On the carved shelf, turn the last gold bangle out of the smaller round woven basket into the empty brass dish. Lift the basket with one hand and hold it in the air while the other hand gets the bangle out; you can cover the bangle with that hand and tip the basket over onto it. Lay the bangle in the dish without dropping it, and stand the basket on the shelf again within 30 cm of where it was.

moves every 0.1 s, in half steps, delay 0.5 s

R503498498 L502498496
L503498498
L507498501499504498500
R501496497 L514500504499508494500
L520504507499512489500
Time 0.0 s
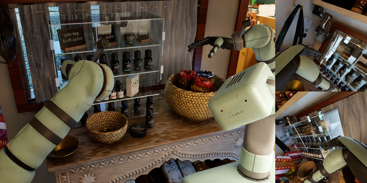C525 R555560462419540456451497587081t513490603i518589604m503590605e639609458 L463557415523529593597502475081t513510603i518411604m503411605e437593327

L526508509497518486500
L535510510496522481500
L545508511498528476500
L552506510497532470500
L560504508497536463500
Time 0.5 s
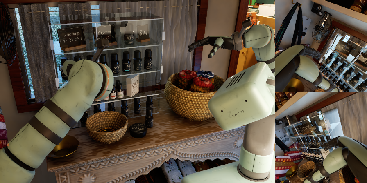C525 R555560462419540456451497587081t513490603i518589604m503590605e639608458 L464558416526529592596500472081t513510603i518411604m503411605e437593327

L566498504498540455500
L568488498497542446500e497506506
L569476493495542438500e498502504
L567464488494542430500e497504511
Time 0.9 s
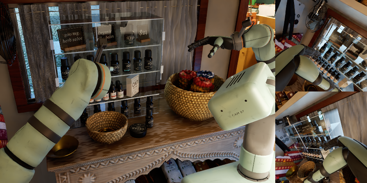C525 R555560462419540456451497587081t513490603i518589604m503590605e639608458 L472560418545526585589486457081t513510603i518411604m503411605e437593328

L559450483494542421500e495508512
L545436482492542413500e495508512
L527422482488540406500e495508515
L504414486484536399500e495508515
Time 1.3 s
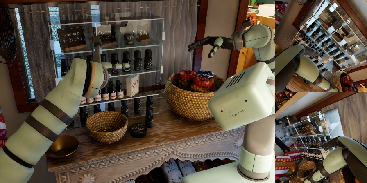C525 R555560462419540456451497587081t513490603i518589604m503590605e639608458 L487559419573508568564458436081t513510603i518411604m503410605e436594330

L479412496478532393500e495508515
L452416509474528389500e494508517
L429428522469524384500e495508519
L411446537463520383500e495506516
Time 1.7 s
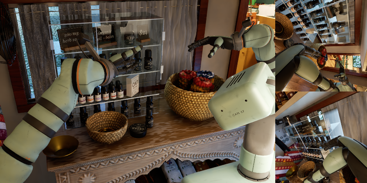C525 R555560462419540456451497587081t513490603i518589604m503590605e639608458 L499550416584471547518434427081t513510603i518411604m503410605e435595331

L399472553459518383500
L396500564454514386500e496504518
L397532570448510389500e497504515
L408562573443506392500e497502515
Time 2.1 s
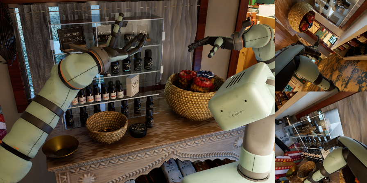C525 R555560462419540456451497587081t513490603i518589604m503590605e639608458 L494528415543418538440442445081t513510603i518411604m503410605e435596334

L424584569440506398500e498500517
L444602559438504407500e496504518
L465616548436504412500e498500517
L483620535434502420500e499498514
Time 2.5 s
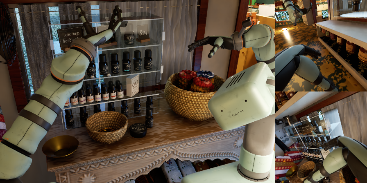C525 R555560462419540456451497587081t513490603i518589604m503590605e639608458 L471522427478426563406499466081t513510603i518411604m503410605e434596338

L496618521434502429500e500496516
L509614508437504437500e498502517
L518604499441504444500
L523592492443504452500
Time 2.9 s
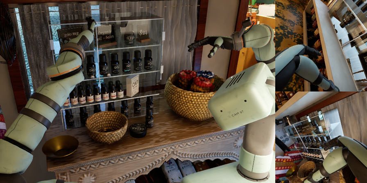C525 R555560462419540456451497587081t513490603i518589604m503590605e639608458 L452542443448492585424550458081t513510603i518411604m503410605e433597341

L528578484447506459500
L529564481452508465500
L529550479460508470500
L527538478466508476500
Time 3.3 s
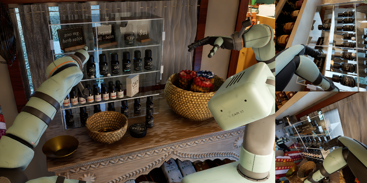C525 R555560462419540456451497587081t513490603i518589604m503590605e639608458 L451571449463558573454557432081t513510603i518411604m503410605e433597344

L523528480471508482500
L518520483479506487500
L514512488485504490500
L509506492
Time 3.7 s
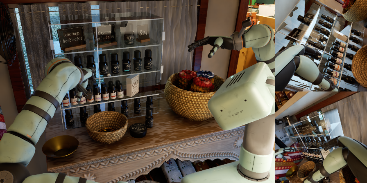C525 R555560462419540456451497587081t513490603i518589604m503590605e639608458 L457590445489589544466538414081t513510603i518411604m503410605e433597347

L504500495497500499500
hold
L501496497500500500500
hold
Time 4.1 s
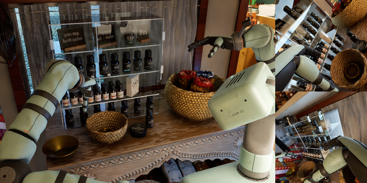C525 R555560462419540456451497587081t513490603i518589604m503590605e639608458 L461598441504597525466525409081t513510603i518411604m503410605e433597349

hold
R500496496498500501500
R494494490493498504500
R486490480488494507500e492500502
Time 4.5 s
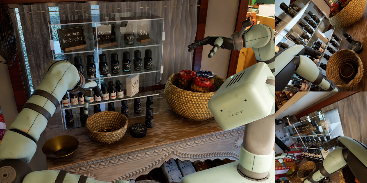C525 R555560462419540456451497587081t513490603i518589604m503590605e639608458 L463599440507598519465521409081t513510603i518411604m503410605e433597350

R476486470479490512500e494496501
R467480459469486515500e488496502
R463476447459482517500e488494502
R459472440448480518500e481494504
R458468434436476518500e475496505
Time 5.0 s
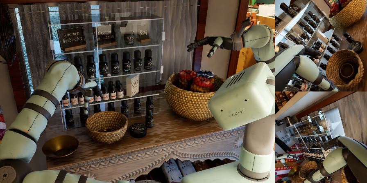C525 R553559461419536454450499587081t513490603i518589604m503590605e638609458 L463599440507598519465521409081t513510603i518411604m503410605e433597350

R458464430426470515500e475498505
R460460429412466511500e471498505
R463458431400462506500e472496504
R464460440389458499500e470494503 L503496498
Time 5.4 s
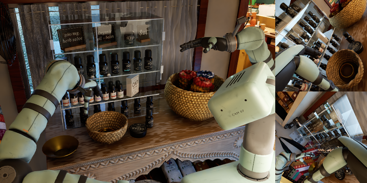C525 R545555451423513438440515578081t513490603i518589604m503590605e636607459 L463599440507598519465521409081t513510603i518411604m503410605e433597350

R463462452379456490500e467490503
R460470465373454483500e467494503
R455482482367452477500e464496502
R448498493361452471500
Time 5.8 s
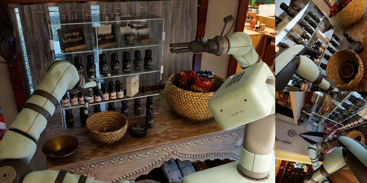C525 R536545436439464429422546543081t513490603i518589604m503590605e630606460 L463599440507598519465521409081t513510603i518411604m503410605e433597350

R441518506358454465500
R436538513359456463500
R432558518361462462500e464492497
R435574519365470464500e470484496
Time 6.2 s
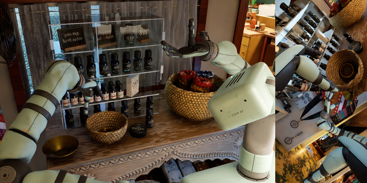C525 R527536428452417470425556464081t513490603i518589604m503590605e624604460 L463599440507598520465521409081t513510603i518411604m503410605e433597350

R441588517370478466500e472484495
R451600514378488468500e472488495
R463606512387498472500e474488494
R474608510398506475500e476490495
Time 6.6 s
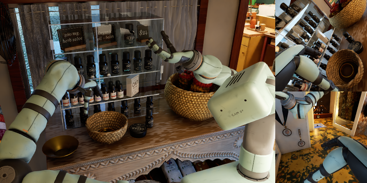C525 R512543433431437536457496410081t513490603i518589604m503590605e616602460 L463599440507598520465521409081t513510603i518411604m503410605e433597350

R484602509410512480500e477484492
R493594508423518482500e480484493
R501584506436520484500e484490495
R507572505449520487500e483492494
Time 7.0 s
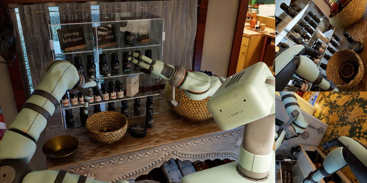C525 R499563437417496555461434436081t513490603i518589604m503590605e609599460 L462599440507598520465521409081t513510603i518411604m503410605e433597350

R509558504460520490500e485490495
R510544501470516492500e489496497
R509530500481512495500e492496498
R507516501489508497500
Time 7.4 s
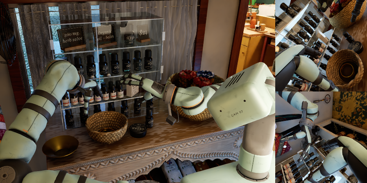C525 R495588439424545547447416494081t513490603i518589604m503590605e604597458 L463599440507598520465521409081t513510603i518411604m503410605e433597350

hold
hold
R503496498500500500500
hold
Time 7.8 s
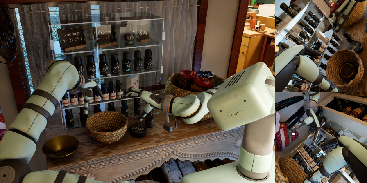C525 R496604440435565539442424530081t513490603i518589604m503590605e601596458 L463599440507598520465521409081t513510603i518411604m503410605e433597350

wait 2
R503496498
R505494497
hold
R506496499
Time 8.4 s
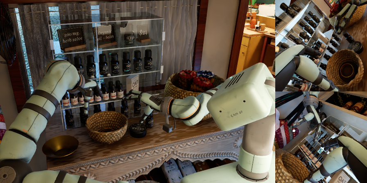C525 R497606440436567538442426534081t513490603i518589604m503590605e601596457 L463599440507598520465521409081t513510603i518411604m503410605e433597350

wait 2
R502500499t500503501i500497501m500497500
R500506500t500504501i500498501m500499500
R498512501t500502501m500498500
R497516502t500505501i500495501m500495500
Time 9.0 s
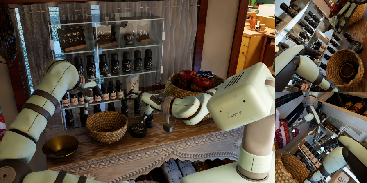C525 R497605440436567538442426534081t513490603i518589604m503590605e601595457 L463599440507598520465521409081t513510603i518411604m503410605e433597350

R497516502t500506500i500496500
R497516502t500504500i500494500m500493500
R497518502t500503500i500495499m500495500
R495518503t500504500i500495498m500495500
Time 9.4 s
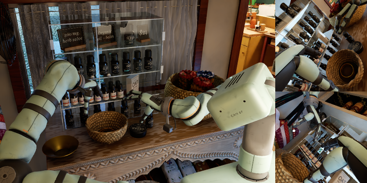C525 R497606440436567538442426534081t513492604i518587605m503588605e601596458 L463599440507598520465521409081t513510603i518411604m503410605e433597350

R496518505t500508499i500499499m500495500e496512500
R498518504t500507499i500497500m500495500e498510501
R497518502t500507499i500495500m500495500e496512500
R497518502i500495500m500495500
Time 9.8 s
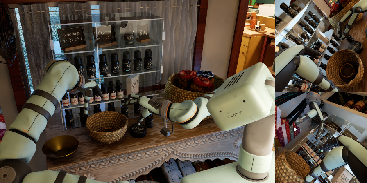C525 R495610441436567538442426534073t513496604i518581607m503583605e600600458 L463599440507598520465521409081t513510603i518411604m503410605e433597350

R497516502t500505500i500496500m500495500
R496518505t500505500i500495500m500493500
R496518505t500505500m500495500
R497516502t500504500i500495500m500495500
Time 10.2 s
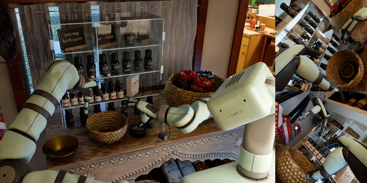C525 R494615442436567538442426534060t513504605i518576605m504577605e599602458 L463599440507598520465521409081t513510603i518411604m503410605e433597350

R497516502t500504500i500495500m500495500
R495520503t500504500i500495500m500495500
R493528504t500504500i500495500m500495500e493518499
R490538506t500501500i500498500m500499500e493522499
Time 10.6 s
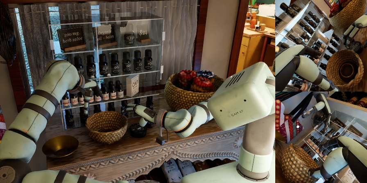C525 R492619443436567538442426534048t513510604i517570605m504570605e598606458 L463599440507598520465521409081t513510603i518411604m503410605e433597350

R486542508t500505499i500496499m500498499e489528497
R489542509t500503500i500497500m500496500e491528496
R493530504t500504500i500495500m500495500
R497516502
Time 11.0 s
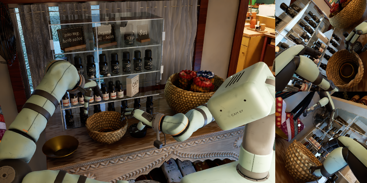C525 R491624444436567538442426534037t513514604i517564605m504564605e596610458 L463599440507598520465521409081t513510603i518411604m503410605e433597350

Rt500503500i500495500m500495500
Rt500503500i500495500m500495500
Rt500503500i500501500m500495500
Rt500503500i500501500m500495500
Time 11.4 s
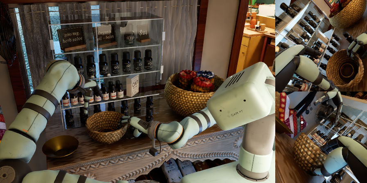C525 R487634447436567538442426534029t513518604i517560605m504561605e594615458 L463599440507598520465521409081t513510603i518411604m503410605e433597350

R503498498t499504500m500495500
Rm500495500
Rt500504500m500495500
Rt500504500m500495500
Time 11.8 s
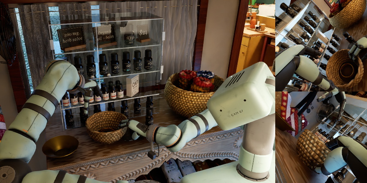C525 R486636447436567538442426534021t513521604i517555605m504555605e594617457 L463599440507598520465521409081t513510603i518411604m503410605e433597350

Rt500504500m500495500
Rt500504500m500499500
Rt500504500
Rt500502499i500497499m500498498
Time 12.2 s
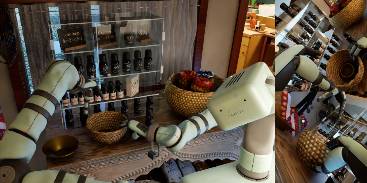C525 R486636447436567538442426534016t513525604i517557605m504550605e594617457 L463599440507598520465521409081t513510603i518411604m503410605e433597350

R503496498t501506498i500494499m500495498
R503490498t501509496i500492498m500494497 L507496501
R504484495i500495499m500495498 L513496502499502503500
R507472492503500501500t501510496m500495498 L522496502498504505500
R508462486505500502500t501511497i500499500 L527496503498506505500
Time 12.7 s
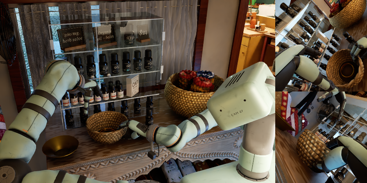C525 R486636447436567538442426534009t513529605i517556605m504546606e594617457 L463599440507598520465521409081t513510603i518411604m503410605e433597350

R510454481511500503500m500497499e495474498 L531494506499506507500
R511448475515500503500e495470498 L532494505499506507500
R513448474518500504500e494472497 L531494506498506508500
R511452475518500504500e494478497 L528496505498506508500
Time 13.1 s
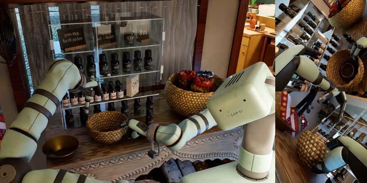C525 R487635446437567538442426534006t513529604i517551604m503544605e594616457 L464599440506598519464520409081t513510603i518411604m503410605e433597351

R508464482513500502500e494482497 L523496503
R506478487508500502500 L517496502501502502500
R505486493505500502500 L509496500501502502500
hold
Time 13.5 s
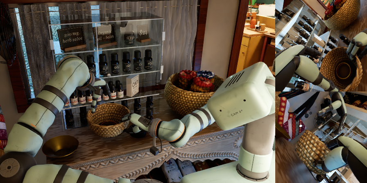C525 R488626443436564542442424529006t513529604i518552604m503544605e593611457 L469599442503598518460518410081t513510603i518411604m503410605e434597355

R503496498501500502500
hold
hold
hold
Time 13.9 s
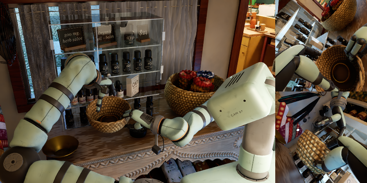C525 R489619439435559549443420521006t513529604i518552604m503544605e592607457 L473599443499598517456515411081t513510603i518411604m503410605e434596360

L505496497
L507494496
hold
hold
L505510504t500499500i500501500m500501500
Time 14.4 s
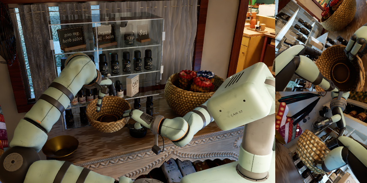C525 R489619439435559549443420521006t513529604i518552604m503544605e592607457 L473598443499598517456515411081t513510603i518411604m503410605e434596360

L507526512t500498500
L508544518497498499500t500493502i500504501m500503500
L508558523t500497501i500503501m500504500
L508562518
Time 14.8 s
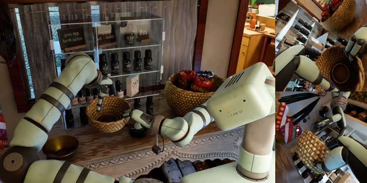C525 R489619439435559549443420521006t513529604i518552604m503544605e592607457 L474598442499598517456515411081t513510603i518411604m503410605e434596360

L504560511
L504552507
L503542505t500498500i500503500m500503500
L504526502t500495500i500505500m500505500
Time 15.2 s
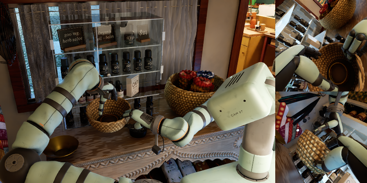C525 R489619439435559549443420521006t513529604i518552604m503544605e592607457 L475606446499599516457514411081t513507604i518413605m503412605e434599361

Rt500511496m501496498 L504514502m500505500
Lt500496500i500504500m500505500
Lt500496500i500504500m500505500
Lt500496500i500504500m500505500
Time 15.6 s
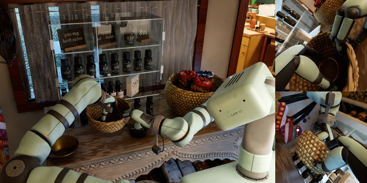C525 R489619439435559549443420521006t513529604i518552604m503544605e592607457 L475619449499599516457514411078t513506605i518415605m503415605e433604361

Lt500496500i500504500m500505500
Lt500496500i500504500m500505500
L503498498t500501500i500504500m500505500
Lt500499500i501500500m500501500
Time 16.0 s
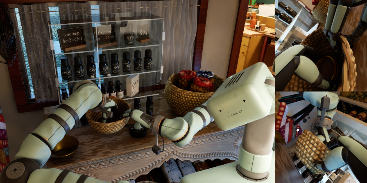C525 R489619440436559549443420521006t513529604i518552605m504544605e592607457 L475622449499599516457514411067t513501605i518421606m503420605e433607361

Lt500494500i500502500
Lt500488500i500504500m500501500
Lt500487500i499506500m500503500
L503496498t500490500m500504500
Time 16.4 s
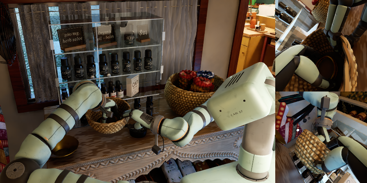C525 R489619439436559549443420521006t513529604i518552605m504544605e592607457 L475622449499599516457514411060t513498605i518425605m503425605e433607361

L502492496t500489500i500508500m500507500
L502484496i500508500
L503466494
L506446490
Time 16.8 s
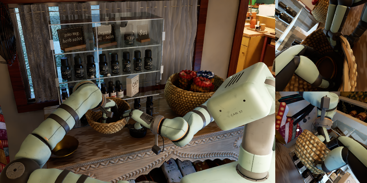C525 R489619439436559549443420521006t513529604i518552605m504544605e592607457 L475622449499599516457514411059t513497605i518425605m503425605e433607361

L504430486
L497422483
L480432477503496498500
L460452470504492495500
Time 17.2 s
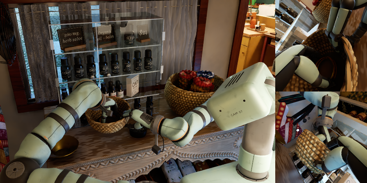C525 R489619439435559549443420521006t512529604i518552605m504544605e592607457 L475620449499599516457514411057t513496605i518427605m503426606e433606361

R502498496 L435476463505488493500
R502500499498500501500 L417494460507484492500
R501502502496500500500t501512496i500499500 L412502458508482493500
R502504503494500501500 L415506459508482493500
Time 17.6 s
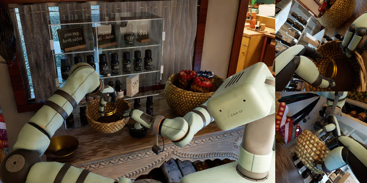C525 R489619440435559549443420521006t512529604i518552605m504544605e592607457 L474606446499599517457515411057t513496605i518427605m503426606e434600362

R503508505491500500500 L425516465502482495500
R502510508488500500500 L436528472494482497500
R503512510488500500500 L450546480486482499500
R500512509489500501500 L464562486478482501500
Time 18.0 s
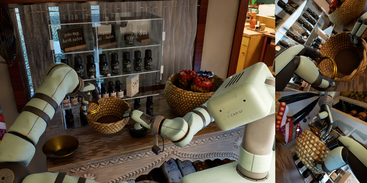C525 R489619440435559548443421522006t512529604i518552605m504544605e592607457 L458602439503598521467521408057t513496605i518427605m503426606e433598348

R499510507491500500500 L472566488474482503500
R502506503493500499500e503498501 L478562490475484505500
R503502501494500501500 L486544492481488504500
R503498498 L494526494488494502500
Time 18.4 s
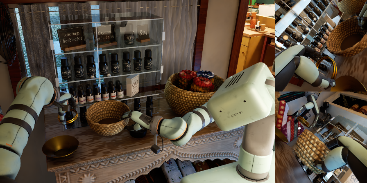C525 R489622441436563543443423528006t512529604i518552605m504544605e593609457 L441608432504598521481521404057t513496605i518427605m503426606e435593333

R503498498 L498510497
L501500497498498501500
R503496498500500500500 L503496498
L503496498501500502500
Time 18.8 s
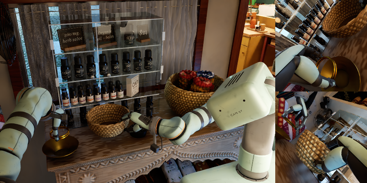C525 R488625443436566539442425533006t512529604i518552605m504544605e594610457 L435622430501600504493504400057t513496605i518427605m503426606e435595333

hold
hold
L508504498
L510514497
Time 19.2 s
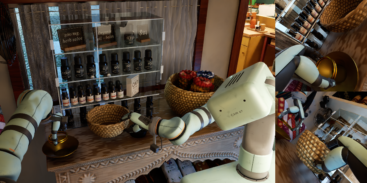C525 R488626443436567538443426534006t513529604i518553605m504544605e594611457 L433625429500600499496499400057t513496605i518427605m503426606e434596335

L510526497
L509536495t501488500i499507500m501505499
Rt502512496 L507534496
L505526497
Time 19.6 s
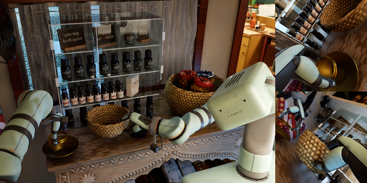C525 R488626443436567538442426534006t513529604i518553605m504544605e594610457 L433625429500600500495500400057t513496605i518427605m503426606e434596334

L503514498
L503506498t501491500i499505500m500504499
Lt500497500i500502500m500501500
Lt500501500i500499500m500499500
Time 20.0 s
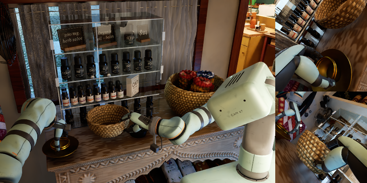C525 R488626443436567538442426534006t513529604i518553605m504544605e594610457 L435631429500600500495500400057t513496605i518427605m503426606e435596333

Lt500502500i500499500m500499500
Lt500503500i500498500m500498500
Lt500504500i500497500m500498500
Lt500506500i500494500m500495500
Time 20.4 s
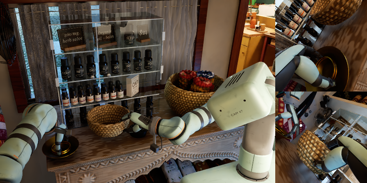C525 R488626443436567538442426534006t513530604i518553605m504544605e594610457 L435636429500600500495500400057t513496605i518427605m503426605e435596332

Lt500508500i500493500
Lt500509499i500492499m500497500
Lt500511499i500493499
Lt500512498
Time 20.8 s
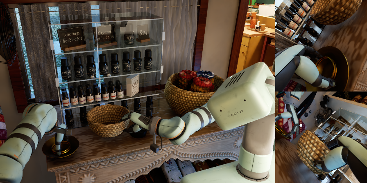C525 R488626443436567538442426534006t513530604i518553605m504544605e594610457 L435635429500600500495500400059t513496605i518425605m503424605e435596332

Lt500512498i500493499
Lt500513497
Lt501513497i500493499
Lt501514497i501493499
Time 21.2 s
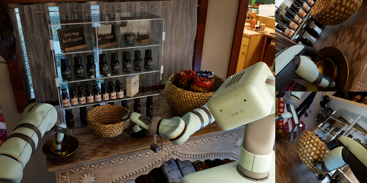C525 R488626443436567538442426534006t513530604i518553605m504544605e593610457 L435635429500600500495500400063t513496605i518422606m503420605e435596333

Li501493499
Lt501516496i501490498m500497500
R503504498 L503500498t501517496i501488498m500496500
R502512496 L502492496t501517495i501487497m500497500
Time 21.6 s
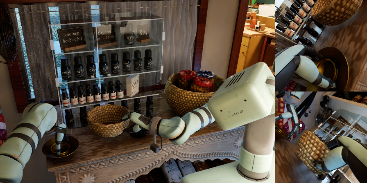C525 R488626443436567538442426534006t513530604i518553605m504544605e593610457 L435635429500600500495500400065t512498605i517422606m503420605e435596333

R501524497501502502500 L503474494t502517494i501486496m500497500
R501532497 L507456492503500501500i501489496m500497500
R502530495e495520498 L512444484508500502500t500499501i500501500
R503524494 L515440478516500505500t499491504i499506502m500498500
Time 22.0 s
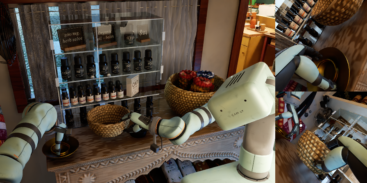C525 R488626443436567538442426534006t513530604i518553605m504544605e593610457 L435635429500600500495500400071t512503604i517420606m503418605e435596333

R506514494 L519446473526500506500t499489505
R505508497500500500500t500509497m500497499 L523456468533500509500t500494502m500498500
Rt500503499i500499500m500499500 L522460467534500511500t500497501
Rt500499500i500501500m500501500 L521462468534500508500t500501500i500499500m500498500
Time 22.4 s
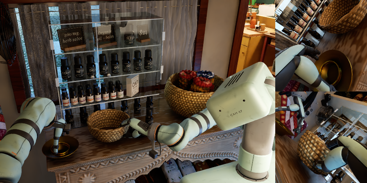C525 R487632442436567538443426535006t513530604i518553605m504544605e593615457 L435629428500600501495501400081t514520599i519405602m503414605e435595332

Rt501498500i500502500 L519464469534500508500t500501500i500499500
Rt501498500i500503500m500502499 L517464470534500508500t500499500i500501500m501500500
Rt500498500i500503500m500502500 L518466471534500508500t501500500i500501500m500499500
Rt500494500i500506500m500508500 L519468473532500507500t500501500m500499500
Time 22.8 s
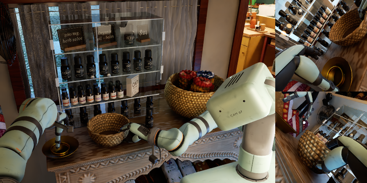C525 R487636442436567538443426535006t513530604i518553605m504544605e592618457 L438619423495598518495518402081t513510603i518412604m503413605e445581319

Rt500491500i500509500m500514500 L516476479522500506500t500501500i500498500
Rt500492500i500507500m500513499 L511484487514502504500
Ri500503500m500509500 L506490494
Ri500498500
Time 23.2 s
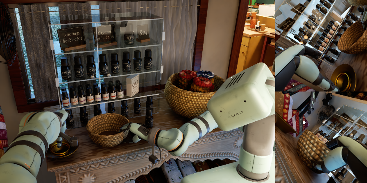C525 R487636442436567538443426535010t513527604i518555605m504546605e592618457 L442610416488588546493546411081t513510603i518412604m503411605e456577305

L504498500
hold
Rt500497500i500502500m500503500
R505490497
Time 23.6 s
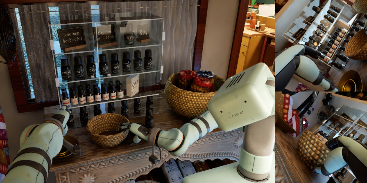C525 R488636442436567538443426535027t513520604i518563605m504557605e592618457 L444606413485579559491558419081t513511603i518410604m503410605e461582297

R509484495t500497500
R512474493t500496500i500503500m500503500
R516464491
R524456486501500502500t500494500i500506500m500506500e508476502
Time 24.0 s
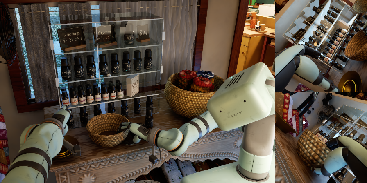C525 R487636442436567538443426535030t513518604i518561605m504561605e592618457 L444606413485579559490558419081t513510603i518410604m503410605e461582297

R535454480503500505500t500498500i500502500m500502500e514476504
R545454474505500509500t500493500i500507500m500507500 L503496498
R554454469505500509500t500498500i500502500m500502500
R556458468505500509500t500494500i500506500m500506500
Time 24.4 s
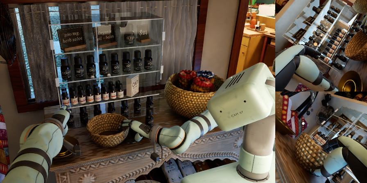C525 R489632441436567538443426535038t513514604i518564605m504565605e593617457 L444606413485579559490558419081t513510603i518410604m503410605e461582297

R552462470506500510500
R538472478505500509500t500496500e511496503
R524482486
R514490492
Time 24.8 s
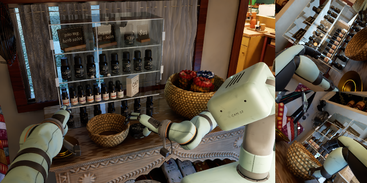C525 R497623436434563540446422533048t513509604i518570605m504570606e596613458 L444606413485579559490558419081t513510603i518410604m503410605e460582297

hold
hold
hold
hold
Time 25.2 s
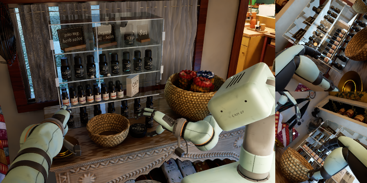C525 R505616431430558542450419530056t513505604i518574605m504574605e601613459 L445606413485579559490558419081t513510603i518410604m503410605e460582297

hold
hold
hold
hold
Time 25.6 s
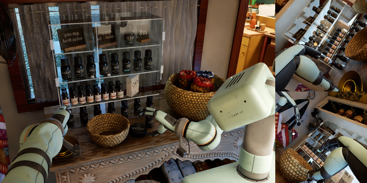C525 R507615431430558542451418530057t513504604i518574605m504574605e601612460 L444606413485579559490558419081t513510603i518410604m503410605e460582297

hold
hold
hold
hold
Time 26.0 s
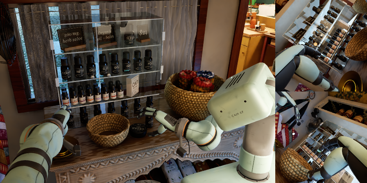C525 R507615431430558542451418530057t513504604i518574605m504574605e601612460 L444606413485579559490558419081t513510603i518410604m503410605e460582297

done
